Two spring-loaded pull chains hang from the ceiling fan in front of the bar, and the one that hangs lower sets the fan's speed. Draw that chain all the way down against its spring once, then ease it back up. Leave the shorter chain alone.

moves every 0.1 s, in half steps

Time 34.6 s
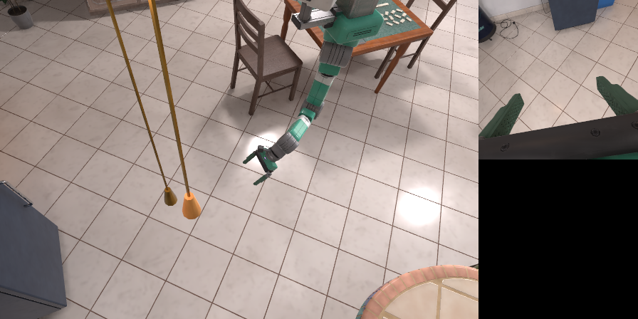C557 R528810426435570471459499591110e606792516

hold
R500498500
R500490500e500490500
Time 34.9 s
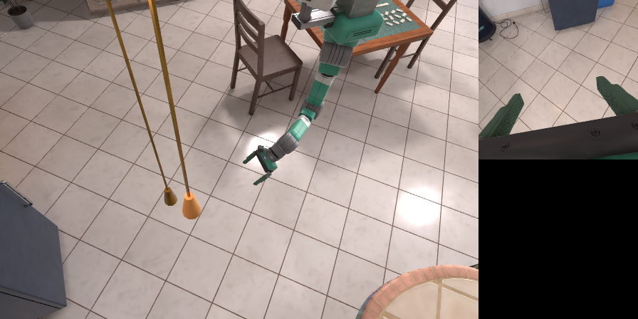C557 R528810426435570471459499591110e606792516

R500478500e500478500
R500466500e500464500
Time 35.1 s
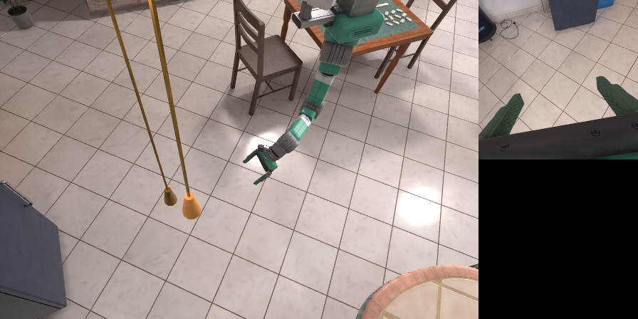C557 R528808426435570471459499591110e606790516

R500458500e500458500
R500448500e500454498
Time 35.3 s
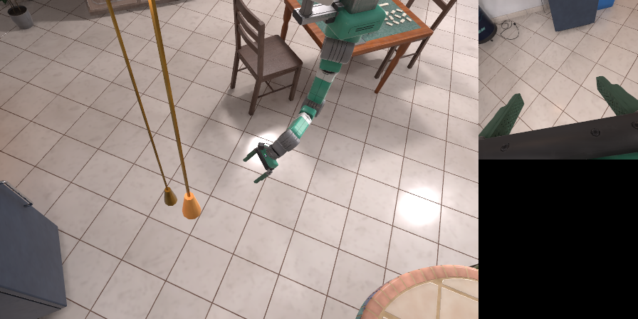C557 R528804426435570471459499591110e606786516

R500442500e499454496
R500448500e500454498
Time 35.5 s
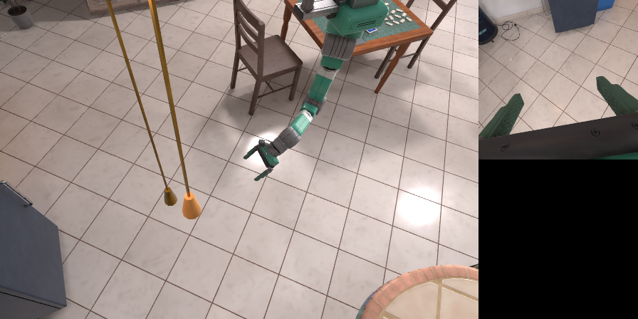C557 R528798426435570471459499591110e606782516

R500454500e500454500
R500456500e500454500
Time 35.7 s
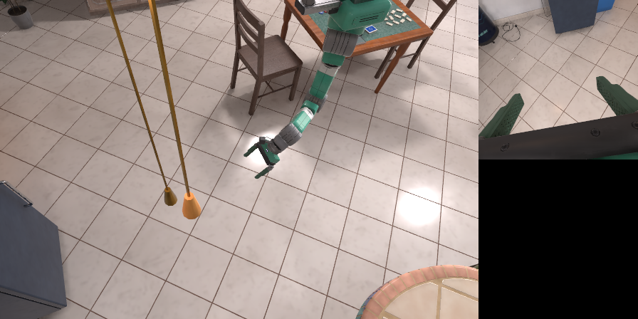C557 R528793426435570471459499591110e606777516

R500454500e500454500
R500452500e500454500
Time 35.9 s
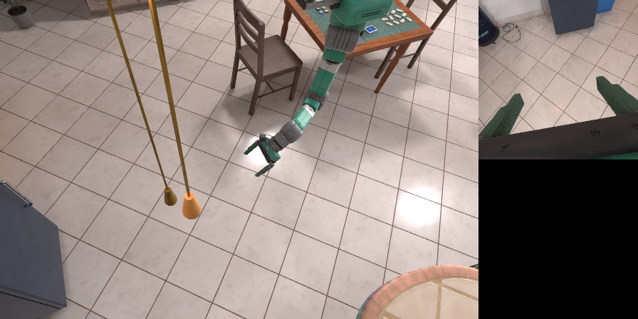C557 R528790426435570471459499591110e606773516

R500456500e500454500
R500454500e500454500
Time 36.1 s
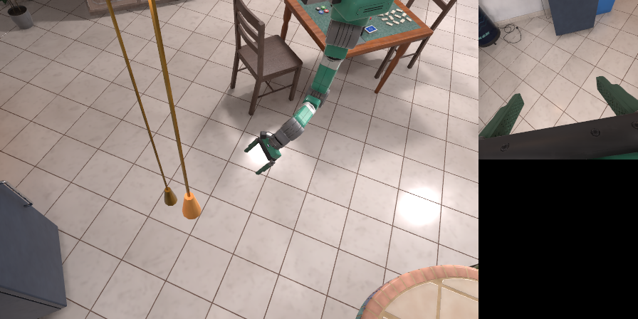C557 R528784426435570471459499591110e606768516

R500456500e500454500
R500454500e500454500
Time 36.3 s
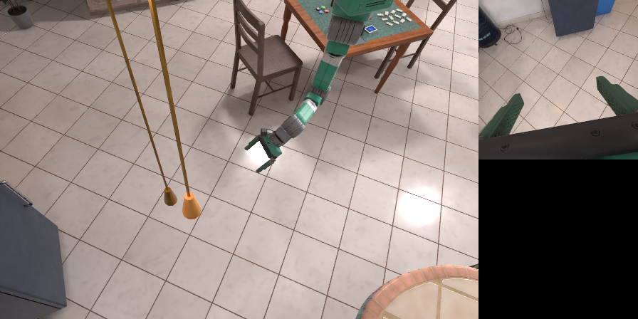C557 R528780426435570471459499591110e606764516

R500456500e500454500
R500454500e500454500
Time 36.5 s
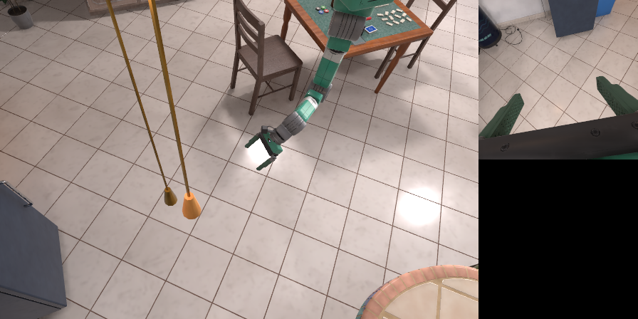C557 R528776426435570471459499591110e606759516

R500456500e500454500
R500454500e500454500
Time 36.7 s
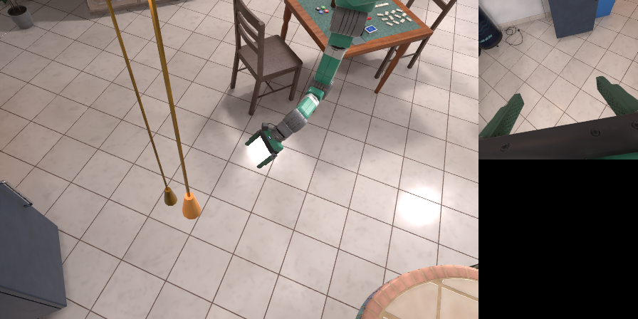C557 R528771426435570471459499591110e606754516

R500452500e500454500
R500456500e500456500
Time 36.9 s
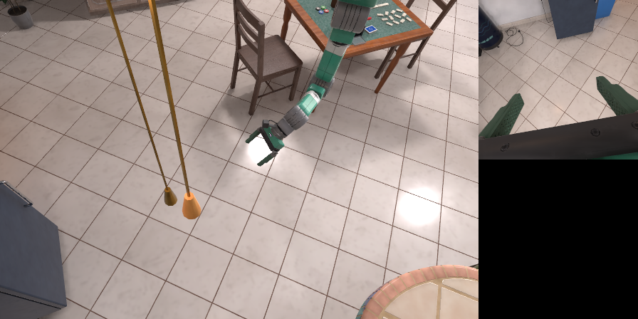C557 R528766426435570471459499591110e606750516

R500456500e500456500
R500458500e500456500
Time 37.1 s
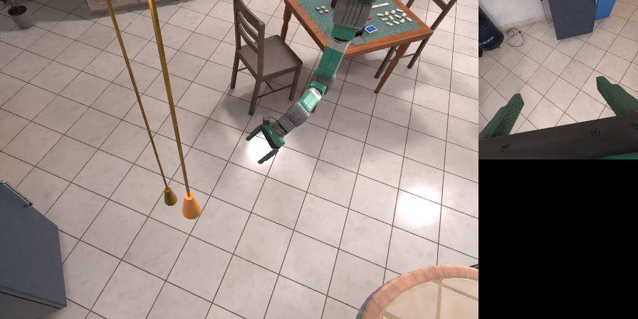C557 R528762426435570471459499591110e606746516

R500460500e500456502
R500470500e501456504
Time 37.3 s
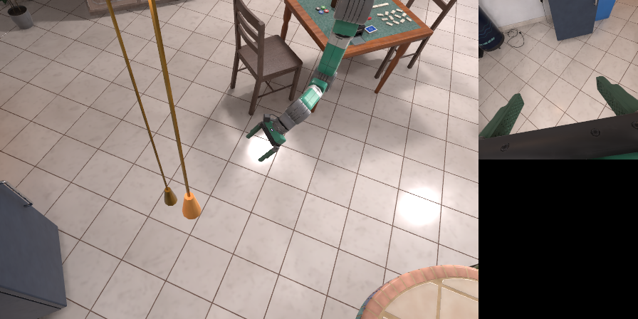C557 R528758426435570471459499591110e606741516

R500480500e501468504
hold
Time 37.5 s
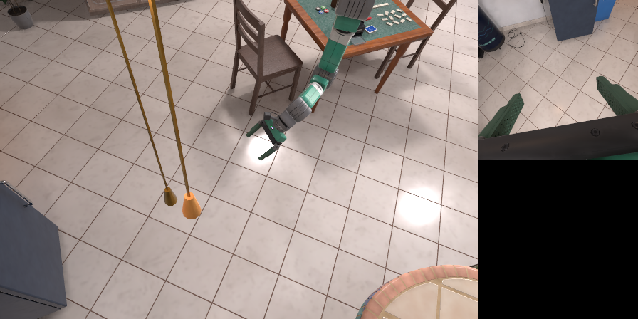C557 R528755426435570471459499591110e607737516

hold
hold
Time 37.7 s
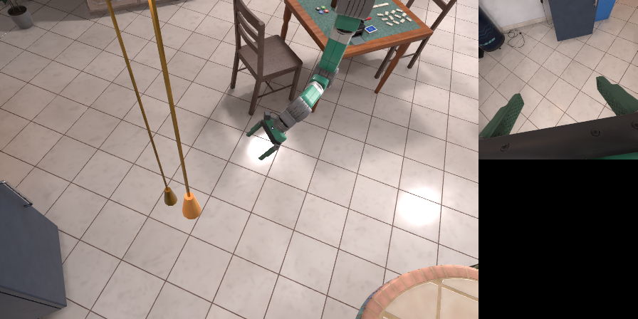C557 R528755426435570471459499591110e607737517

B500502500
B500509500
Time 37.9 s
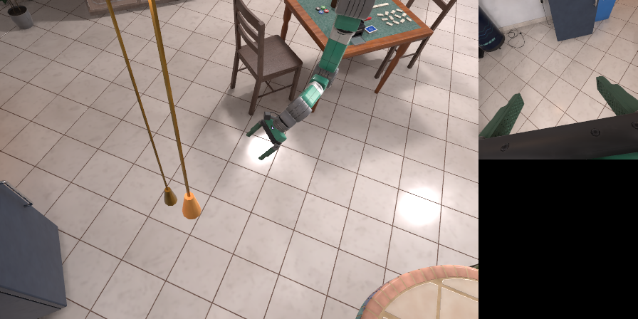C557 R528755426435570471459499591110e607737516

B500518500
B500528500
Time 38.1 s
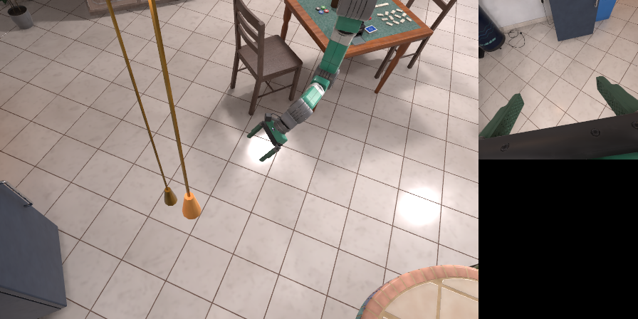C557 R529755423435570471459499591110e608737513

B500536500
B500544500
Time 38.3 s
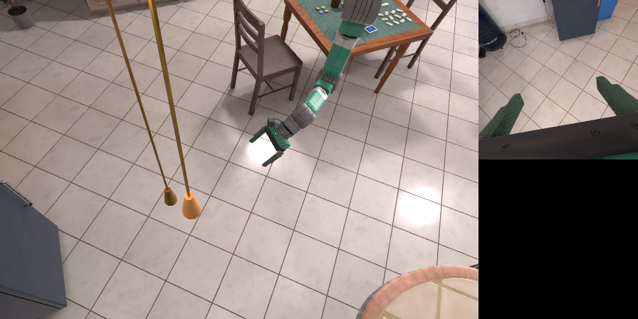C557 R532755417435570471459499591110e611737507

B500551500
B500558499
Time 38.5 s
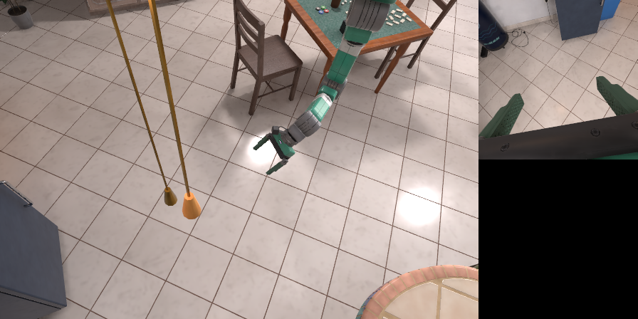C557 R536755407435570471459499591110e615737497

B500563499
B500567500
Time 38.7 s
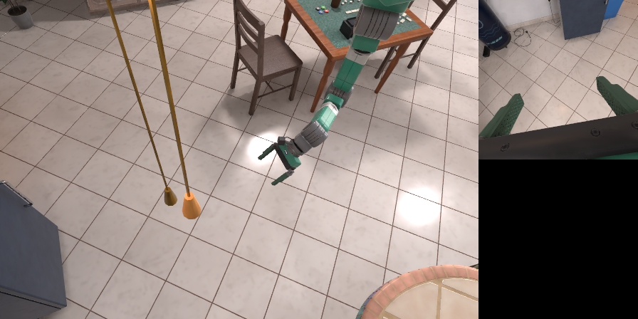C557 R541755396435570471459499591110e620737485

B500570500
B500573500
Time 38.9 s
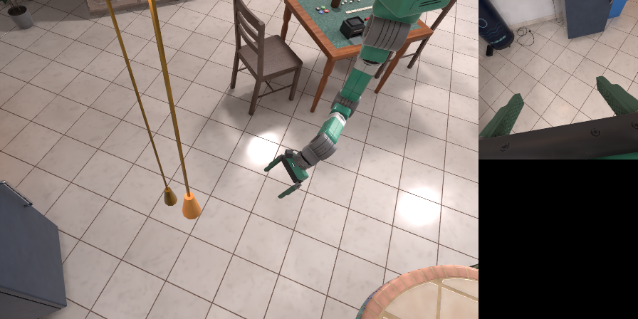C557 R547755382435570471459499591110e625737472

B500574499
B500573499
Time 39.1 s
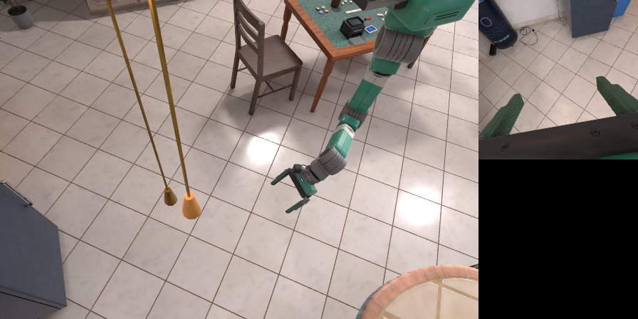C557 R553755368435570471459499591110e632737458

B500571500
B499568500
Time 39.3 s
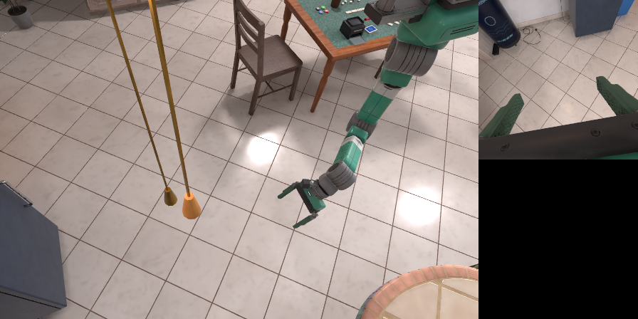C557 R559755354435570471459499591110e637737444

B499566500
B500560499
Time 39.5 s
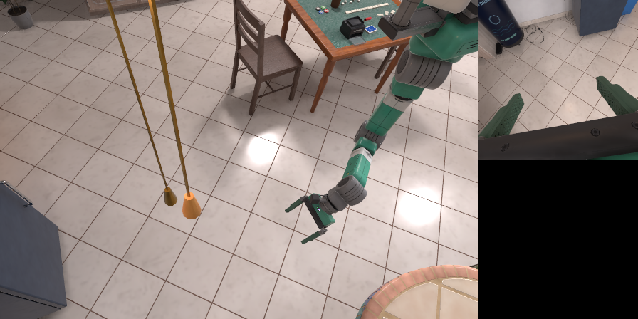C557 R565755342435570472459499591110e643737431

B501554500
B500548500
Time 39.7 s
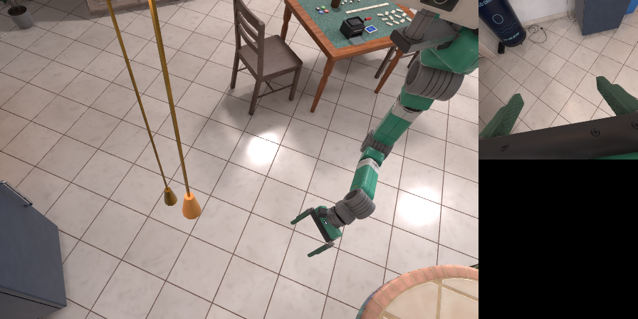C557 R569755331435570472459499591110e647737421

B499540500
B500532499
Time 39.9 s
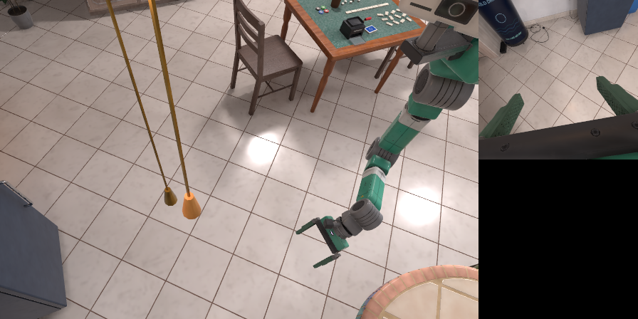C557 R573755323435570472459499591110e651737413

B500522500
B500514500
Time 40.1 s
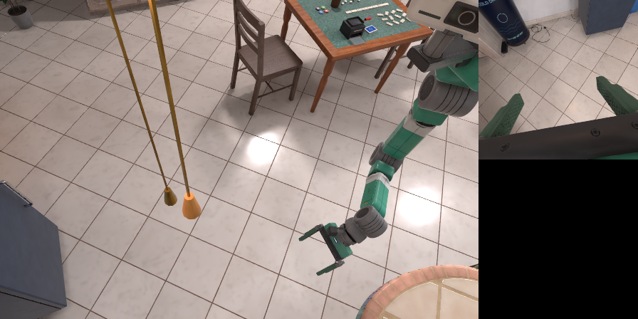C557 R574755318434570472459499591110e653737408

hold
hold
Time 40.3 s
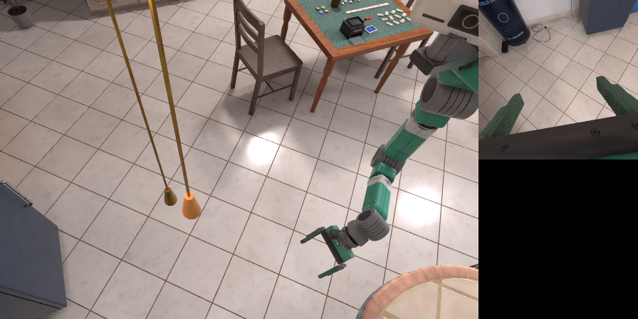C557 R575755316435570472459499591110e654737406

hold
hold
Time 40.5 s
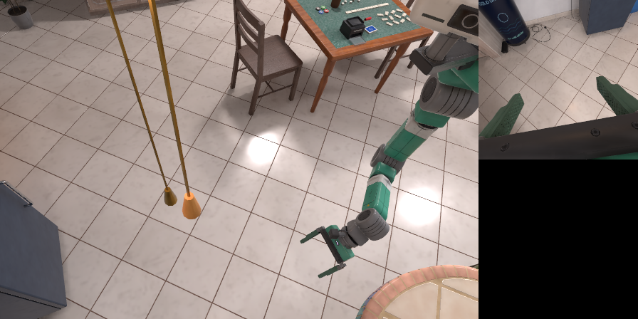C557 R575755317435570472459499591110e653737407

hold
R487470498499500504500
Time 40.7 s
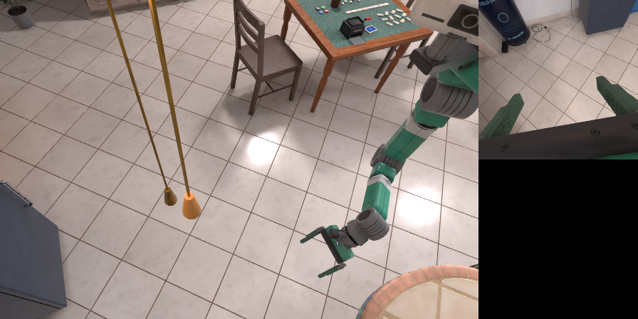C557 R575755317435570472459499591110e653737407

R475438497495498507500
R462408495494498511500
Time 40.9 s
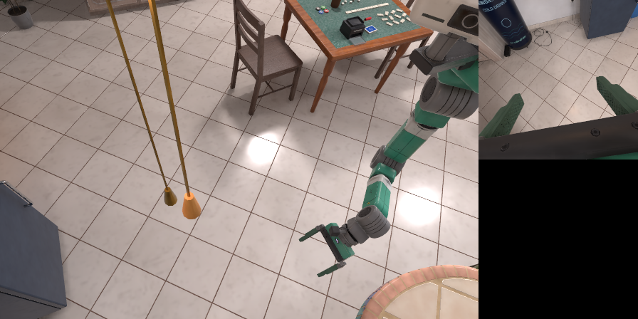C557 R572749317433568470459499591110e653737405

R456398497494498511500
R452390495493498514500
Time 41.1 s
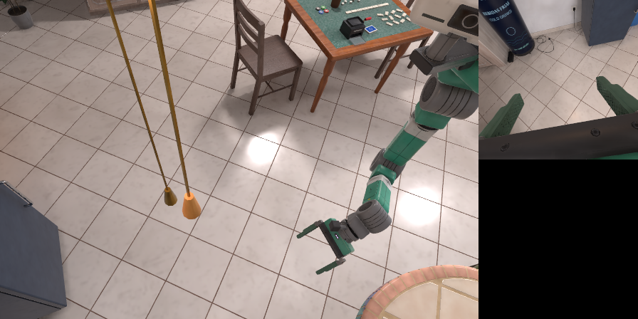C557 R568739316431565469458499591110e652737401

R452390495493498514500
R454390495493500514500
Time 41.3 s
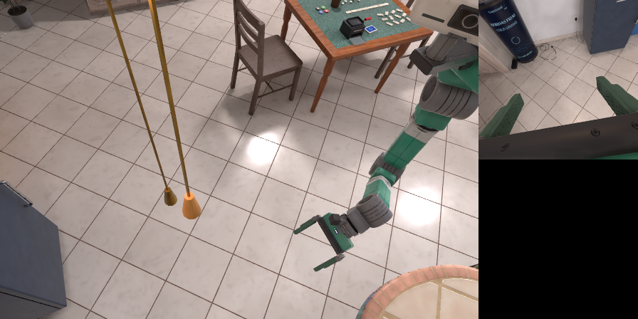C557 R562726316428560466457500590110e650737396

R454390495493500514500
R454388495493498514500
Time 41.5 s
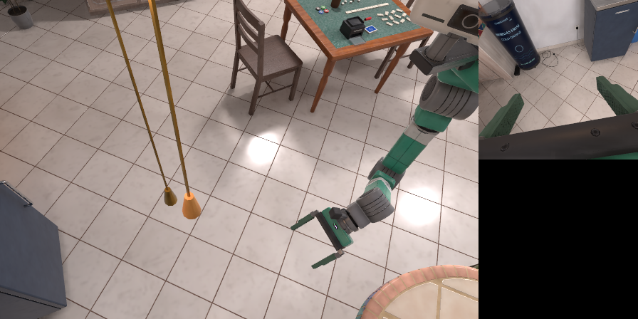C557 R558715315425556464457500590110e647735390

R454388495493498514500
R454388493493498516500
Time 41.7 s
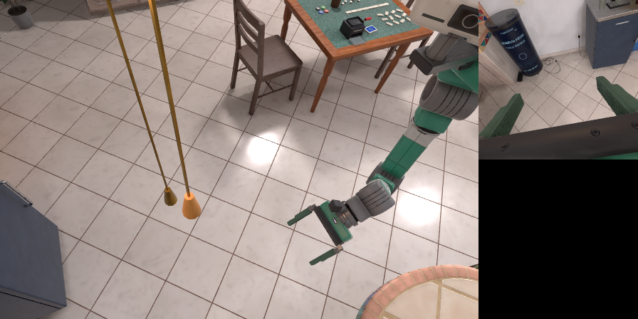C557 R553704314423551462456501590110e643734384

R454388493493498516500
R452388493493498514500e442468444
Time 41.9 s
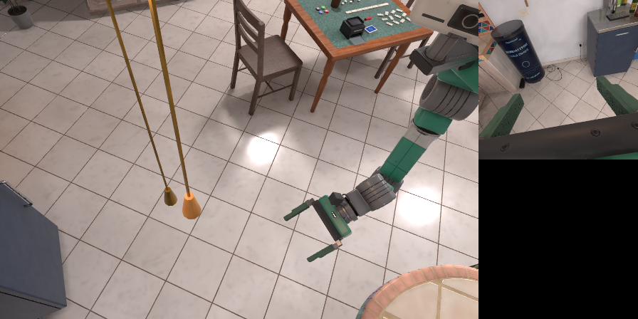C557 R549693314421546460455500590110e639731377

R452388493493498514500e423464461
R452388495493500514500e411462473
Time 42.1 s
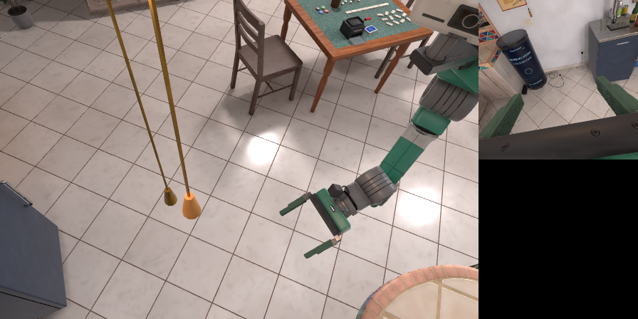C557 R545684313420543459455501589110e632727372

R454388493493498514500e412456477
R454390493493498514500e416452478
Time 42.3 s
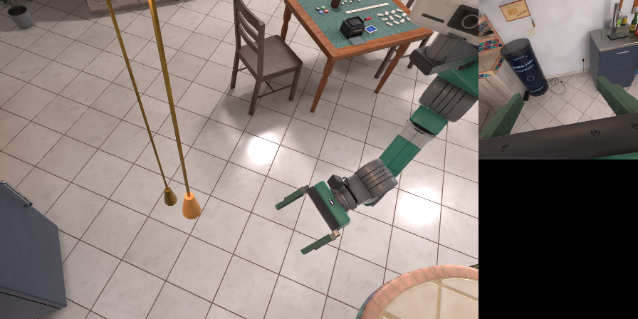C557 R541673313418538458455501589110e623723370

R452390493493498514460e419446482
R451390491493498514460e421444481
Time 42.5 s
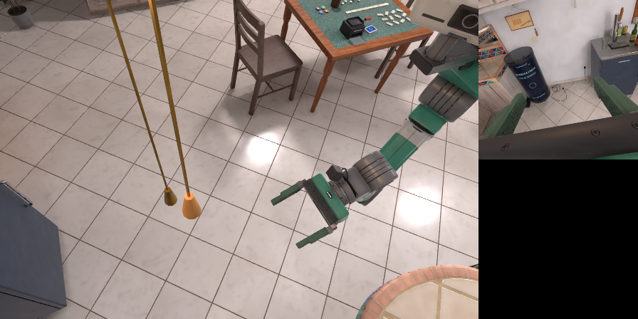C557 R535660312416532457454501589091e615718368

R451388491493496514460e425440482
R453392491493496514475e427438490
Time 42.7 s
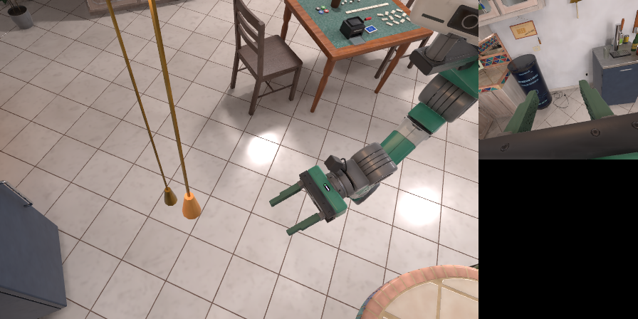C557 R530649311415528455453501588055e607712366

R453388489493498516500e416430509
R453390489493498514500e411424526
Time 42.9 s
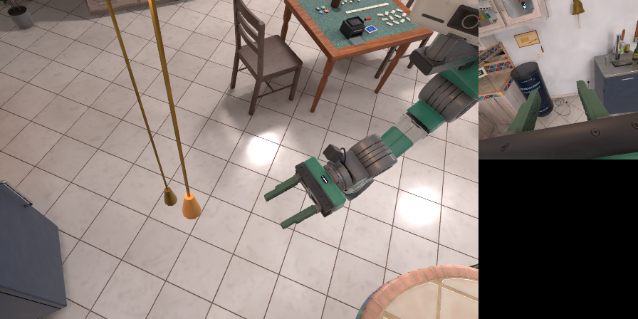C557 R525638309414522454453500588055e599705366

R451388489493498514500e409416537
R451392488493496514500e415412542
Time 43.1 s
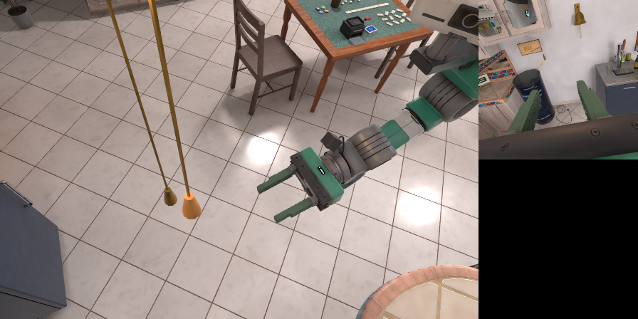C557 R520627308413518453453500588055e590696369

R450394486493496514500e422408546
R448394484491496514500e428400549
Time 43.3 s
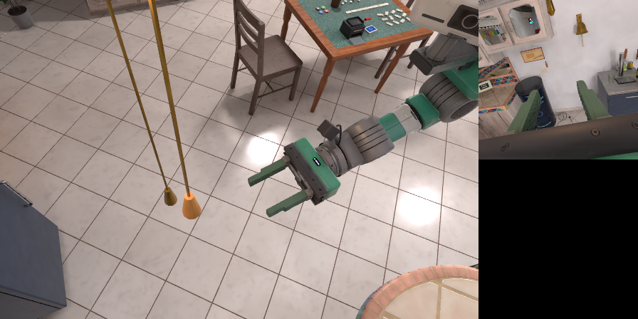C557 R515616307413512452452500588055e582687373

R450394484491496514500e443402540
R449402482493498514500e456408533
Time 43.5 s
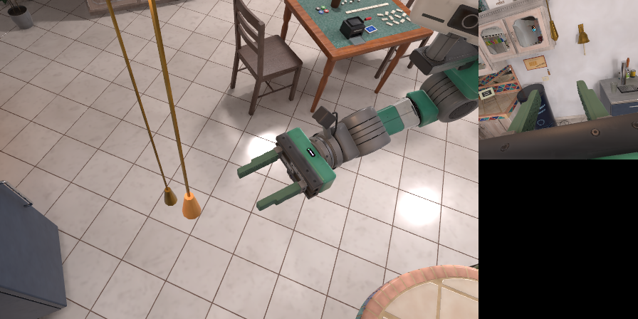C557 R510606305413507451451500587055e576677378

R455414480494498511500e471418516
R464434483496498509500
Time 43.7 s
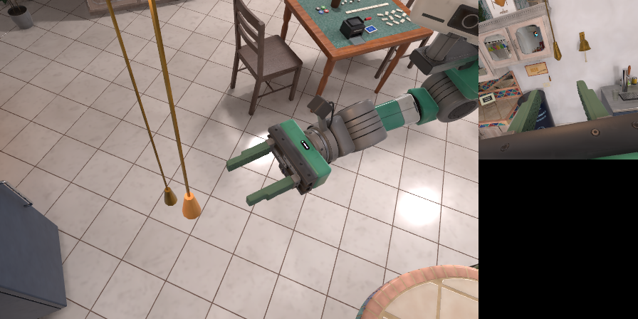C557 R505598303413503451451500587055e573668379

R474452485495496507500
R486474491
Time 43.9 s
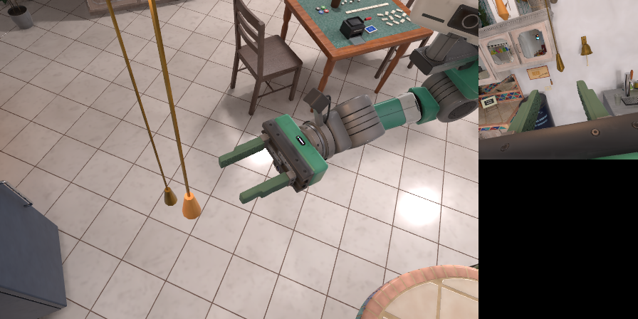C557 R503593302413501450450500587055e572664379

hold
hold
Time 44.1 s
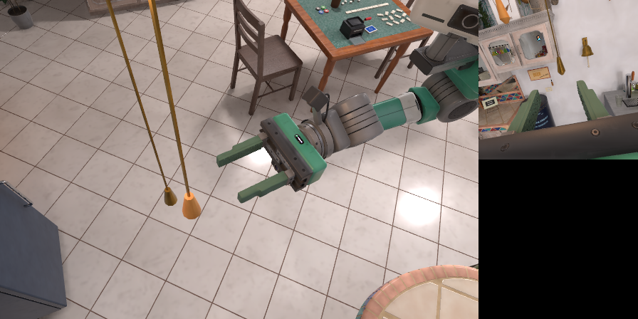C557 R503593302414500450450500586055e572663379

hold
R480498492
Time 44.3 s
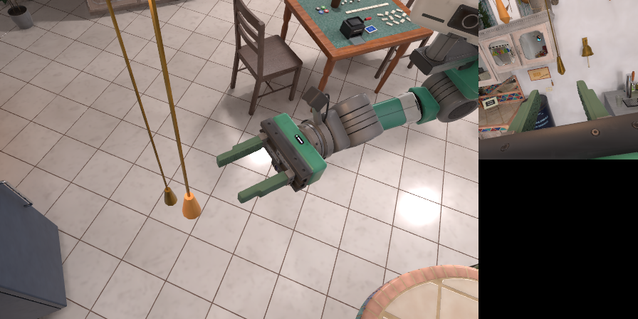C557 R503593302414500450450500586055e572663379

R458496482
R440492473
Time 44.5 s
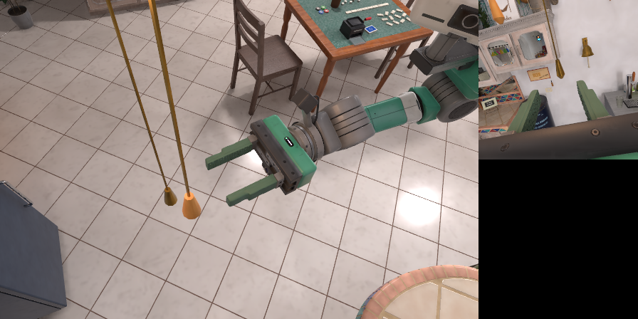C557 R497592300414501450450500586055e572661378

R435494470
R432496467
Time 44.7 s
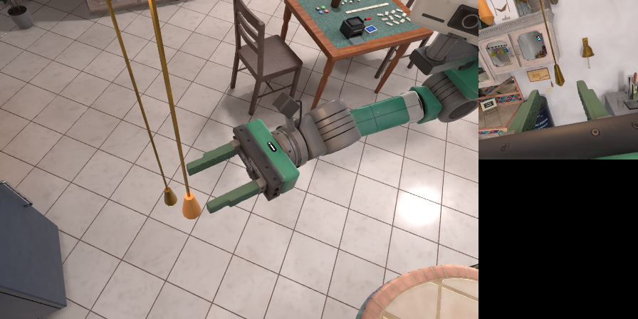C557 R491592297414501450450500586055e572657376

R434498466
R443498469
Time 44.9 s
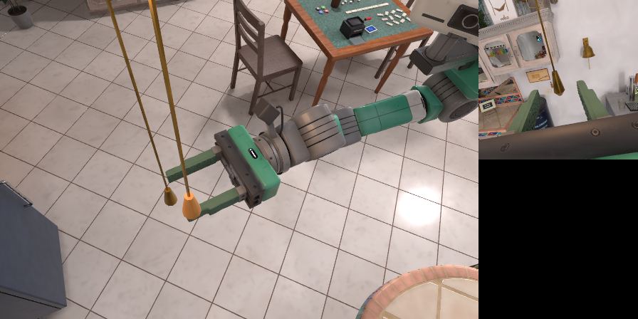C557 R484592293414501450450500586055e572652374

R456498476
R468500482
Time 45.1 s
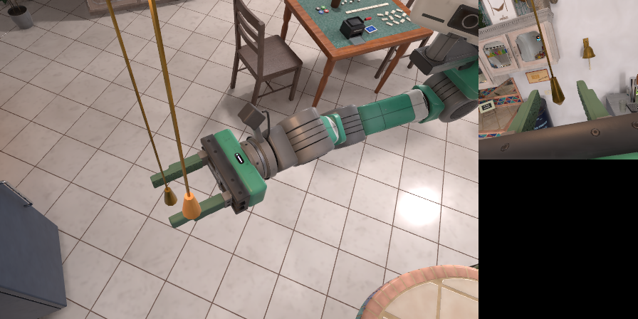C557 R480591291414501450450500586055e573648372

R479500486
hold
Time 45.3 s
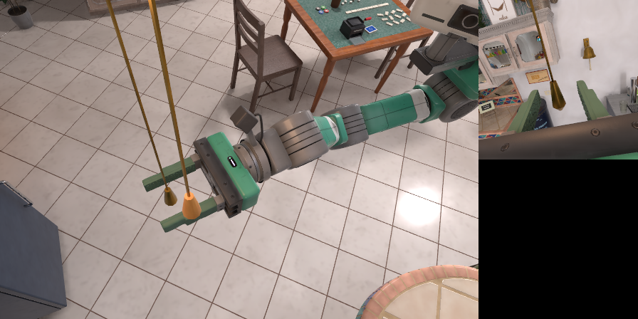C557 R478591290414500450450500586055e574645370

hold
R500502500
R500502500500500500460
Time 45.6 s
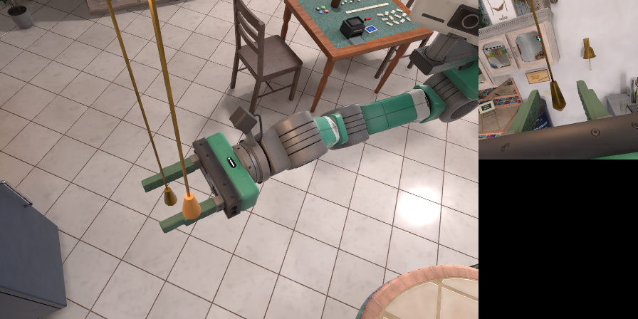C557 R478591290414500450450500586055e574645370

R500500500500500500460
R500500500500500500460
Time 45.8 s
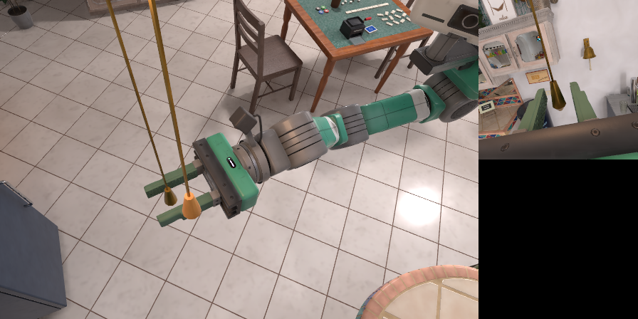C557 R478592290414500450450500586025e574645370

R500500500500500500475
hold
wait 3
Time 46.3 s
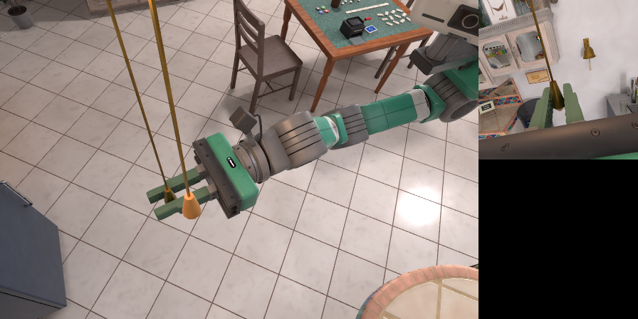C557 R478592290414500450450500586017e574645370

R500508498
R500516498
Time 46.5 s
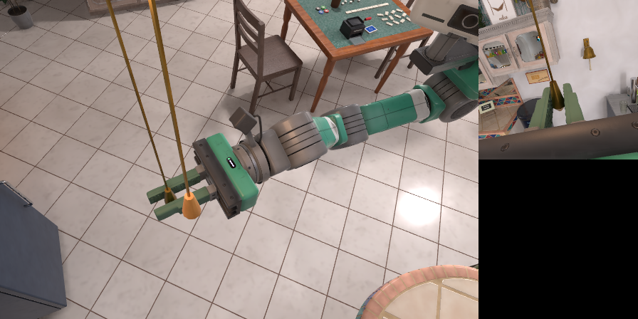C557 R478592290414500450450500586017e574646370

R500524498
R500526500
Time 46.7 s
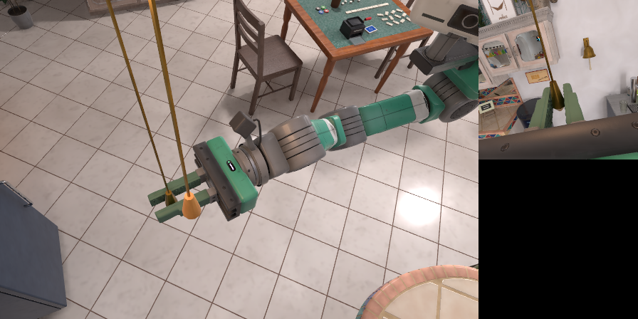C557 R478594290414500450450500586017e573647371

R500528500
R500528498
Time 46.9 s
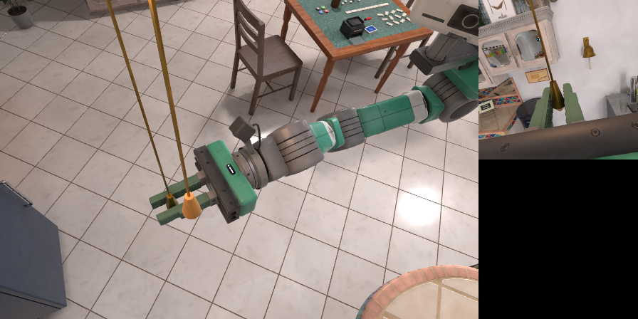C557 R478597290413500450450500587017e573650371

R500524498
R500520498
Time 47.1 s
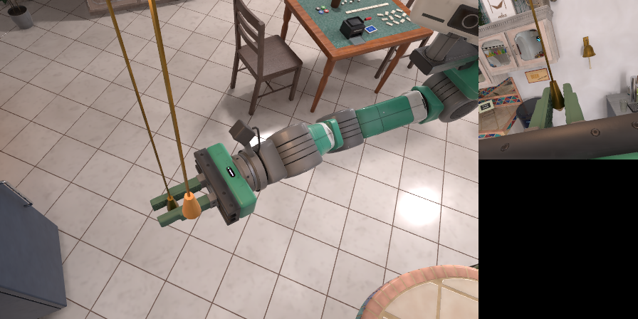C557 R478598290413500450450500587017e573651371

R500516498
R500514498
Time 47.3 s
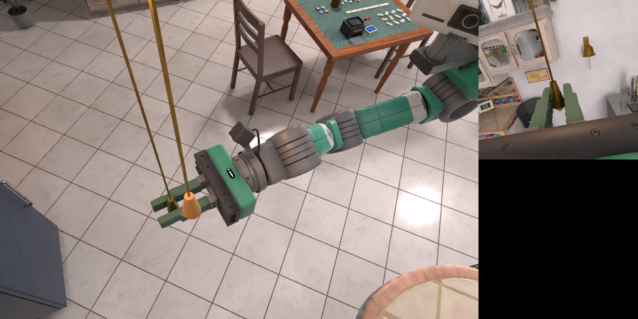C557 R478599290414500450450500586017e573652372

hold
hold
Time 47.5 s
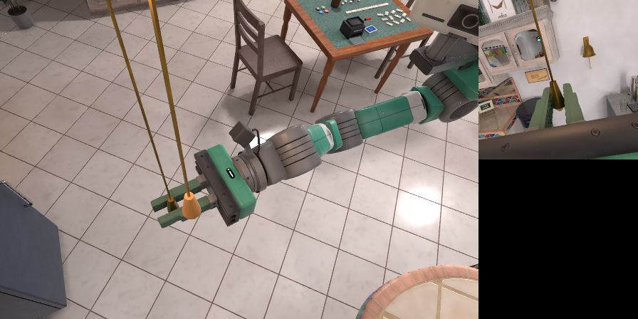C557 R478599290414500450450500586017e573652372

hold
hold
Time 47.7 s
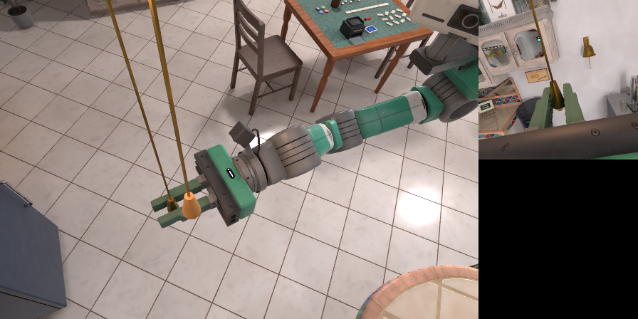C557 R478599290414500450450500586017e573652372

R500506498
R500498498e502494491
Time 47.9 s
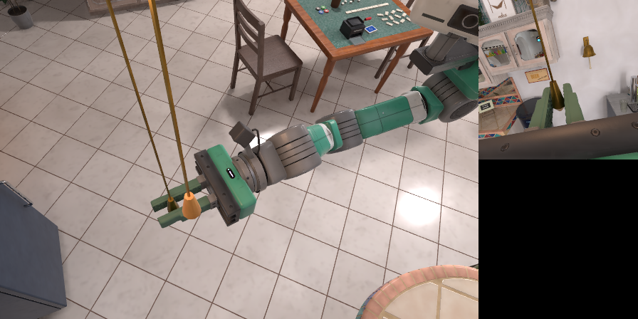C557 R478599290414500450450500586017e573652372

R500488498e505490487
R500484498e503484493
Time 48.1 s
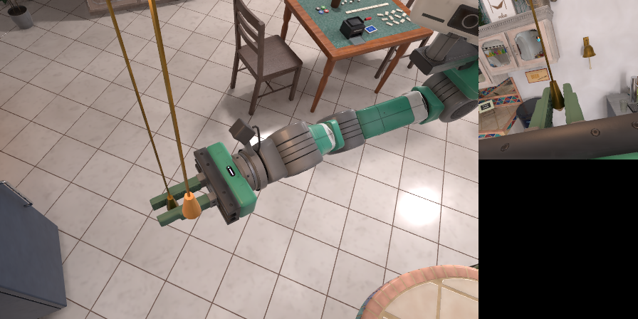C557 R478597290414500450450500586017e573651371

R500484498e501482496
R500484498
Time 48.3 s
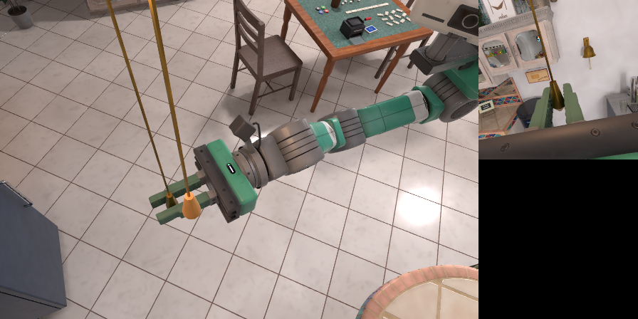C557 R478595290414500450450500586017e574649370

R500484498
R500484498
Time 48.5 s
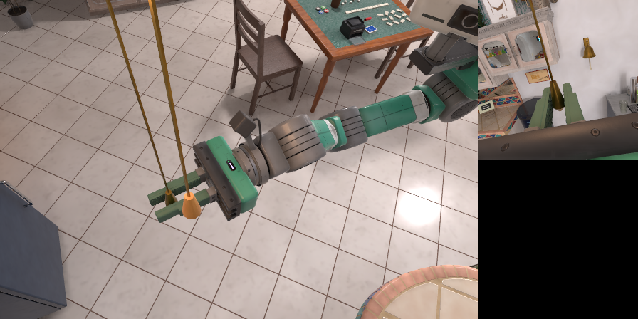C557 R478593290414500450450500586017e574648370

R500490498
R500490498
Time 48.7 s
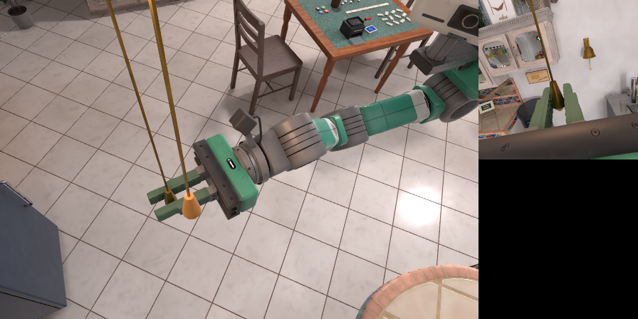C557 R478592290414500450450500586017e574646370

R500494498
R500494498
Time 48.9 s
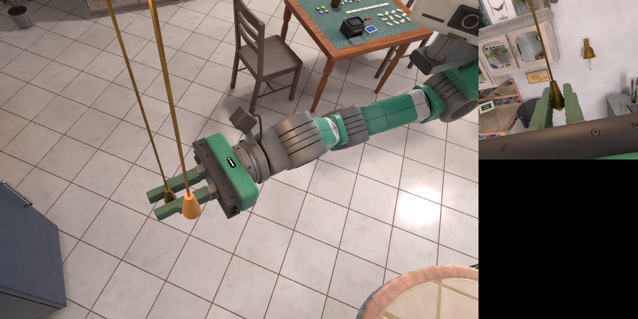C557 R478592290414500450450500586017e574646370

hold
hold
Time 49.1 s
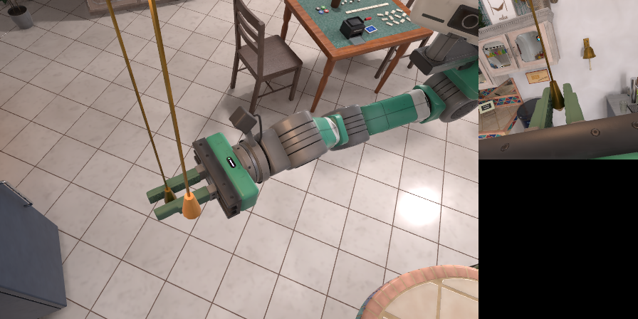C557 R478592290414500450450500586017e574645370

hold
R500498498500500500539
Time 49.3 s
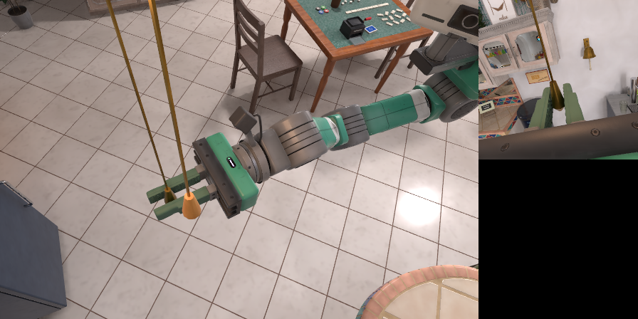C557 R478592290414500450450500586019e574645370

hold
hold
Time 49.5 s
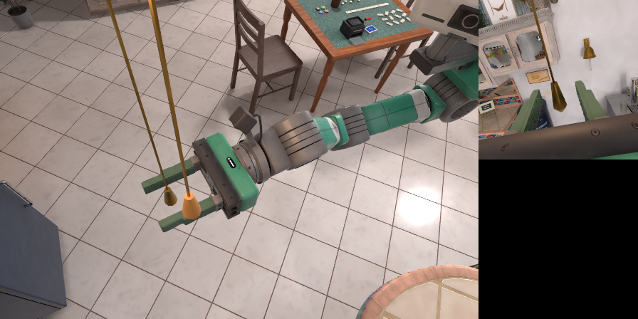C557 R478591290414500450450500586056e574645369

hold
R507500507
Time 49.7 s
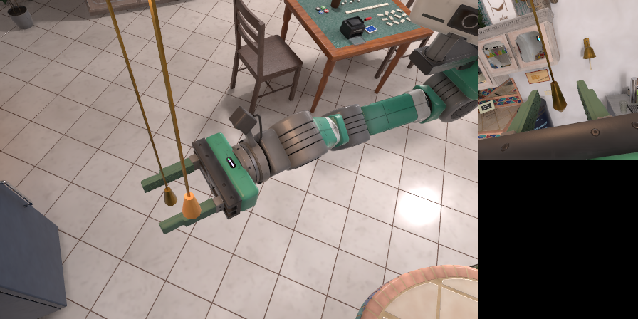C557 R478591290414500450450500586056e574645369

R526502515
R549504529
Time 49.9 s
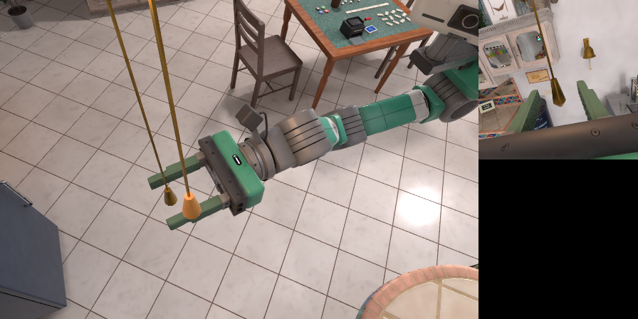C557 R480591291414500450450500586056e573647371

R571506541
R586510550
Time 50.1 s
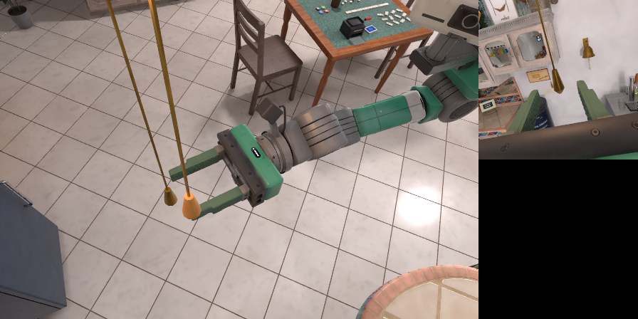C557 R489592296414500450450500586056e572653374

R593516555
R588522552e502568528
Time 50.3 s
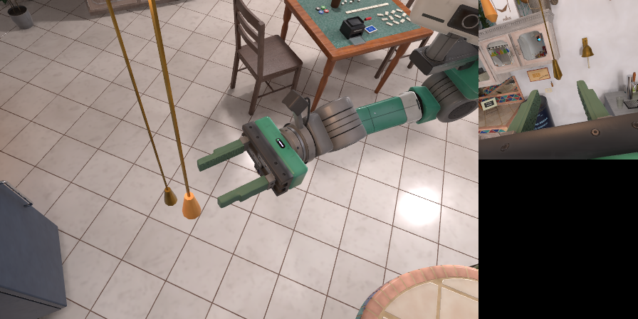C557 R498594301414500450450500586056e571660378

R576526544e505560524
R560524535
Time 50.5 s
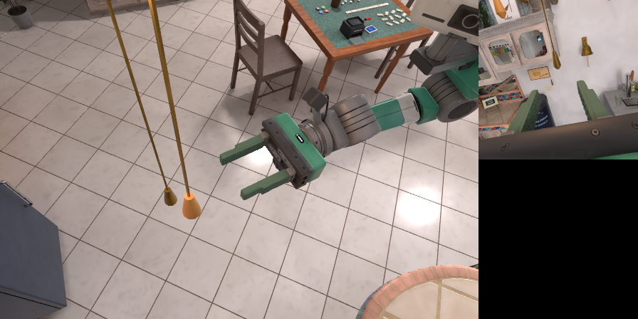C557 R504596305414500450450500586056e572667381

R544520526
R528514517
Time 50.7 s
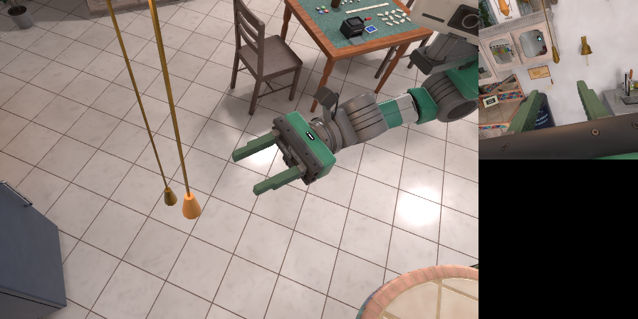C557 R509598308414500450450500586056e572670383

R514508507
hold
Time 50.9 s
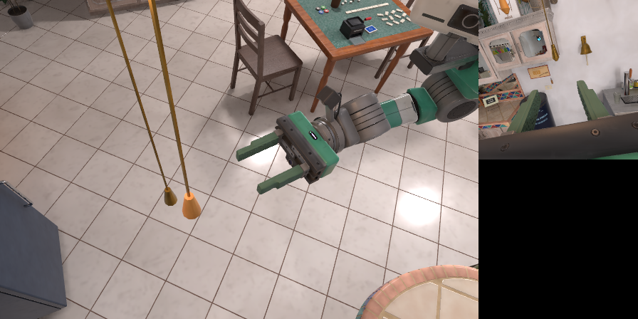C557 R510599309414500450450500586056e572672383

hold
hold
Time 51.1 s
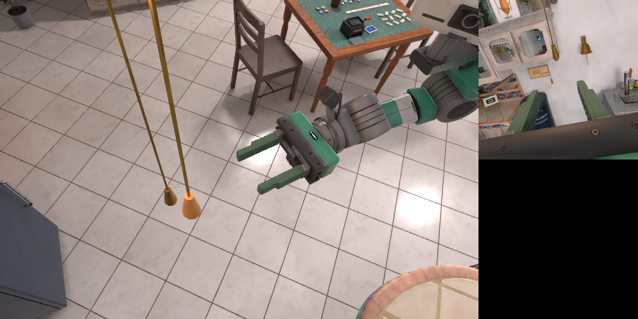C557 R510599308414500450450500586056e572672383

hold
hold
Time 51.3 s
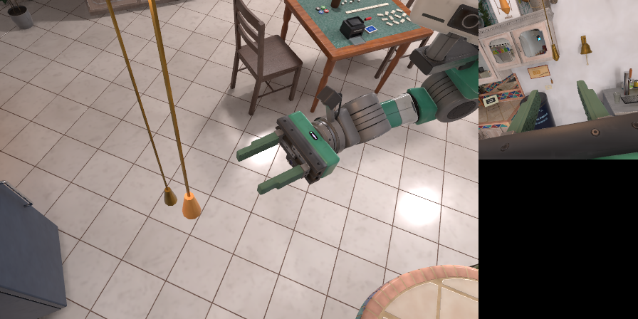C557 R510599308414500450450500586056e572672383

hold
hold
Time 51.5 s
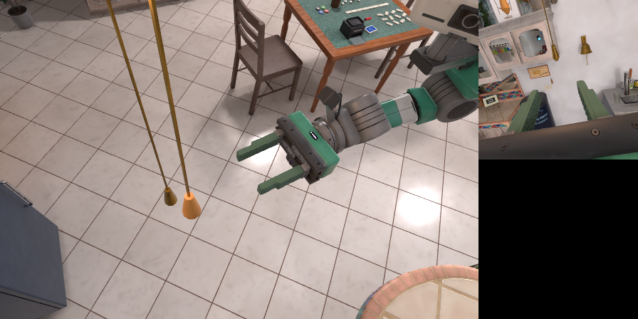C557 R510599308414500450450500586056e572672383

hold
hold
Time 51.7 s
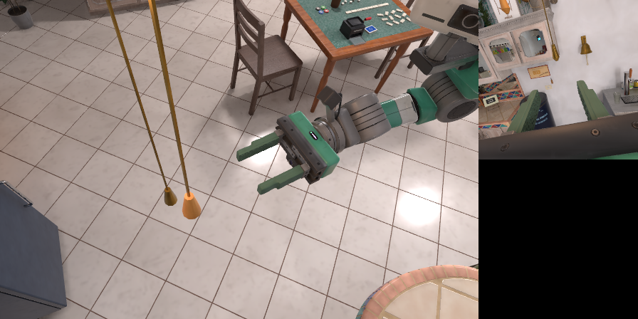C557 R510599308414500450450500586056e572672383

hold
hold
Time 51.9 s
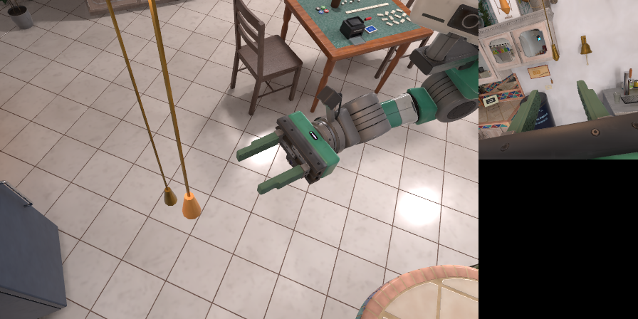C557 R510599308414500450450500586056e572672383

hold
hold
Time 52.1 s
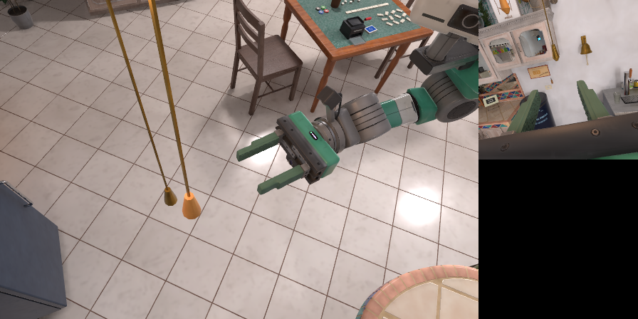C557 R510599308414500450450500586056e572672383

hold
hold
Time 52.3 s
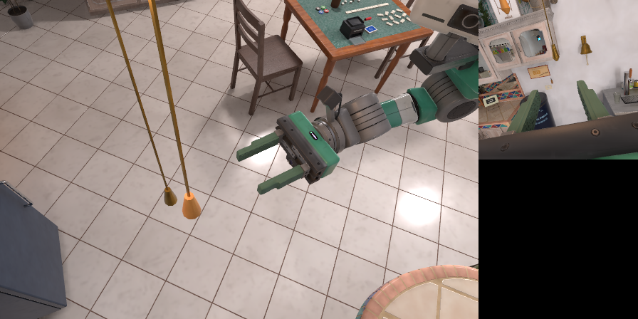C557 R510599308414500450450500586056e572672383

hold
hold
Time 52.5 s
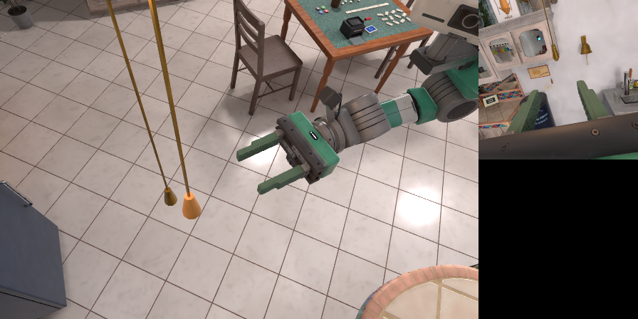C557 R510599308414500450450500586056e572672383

done
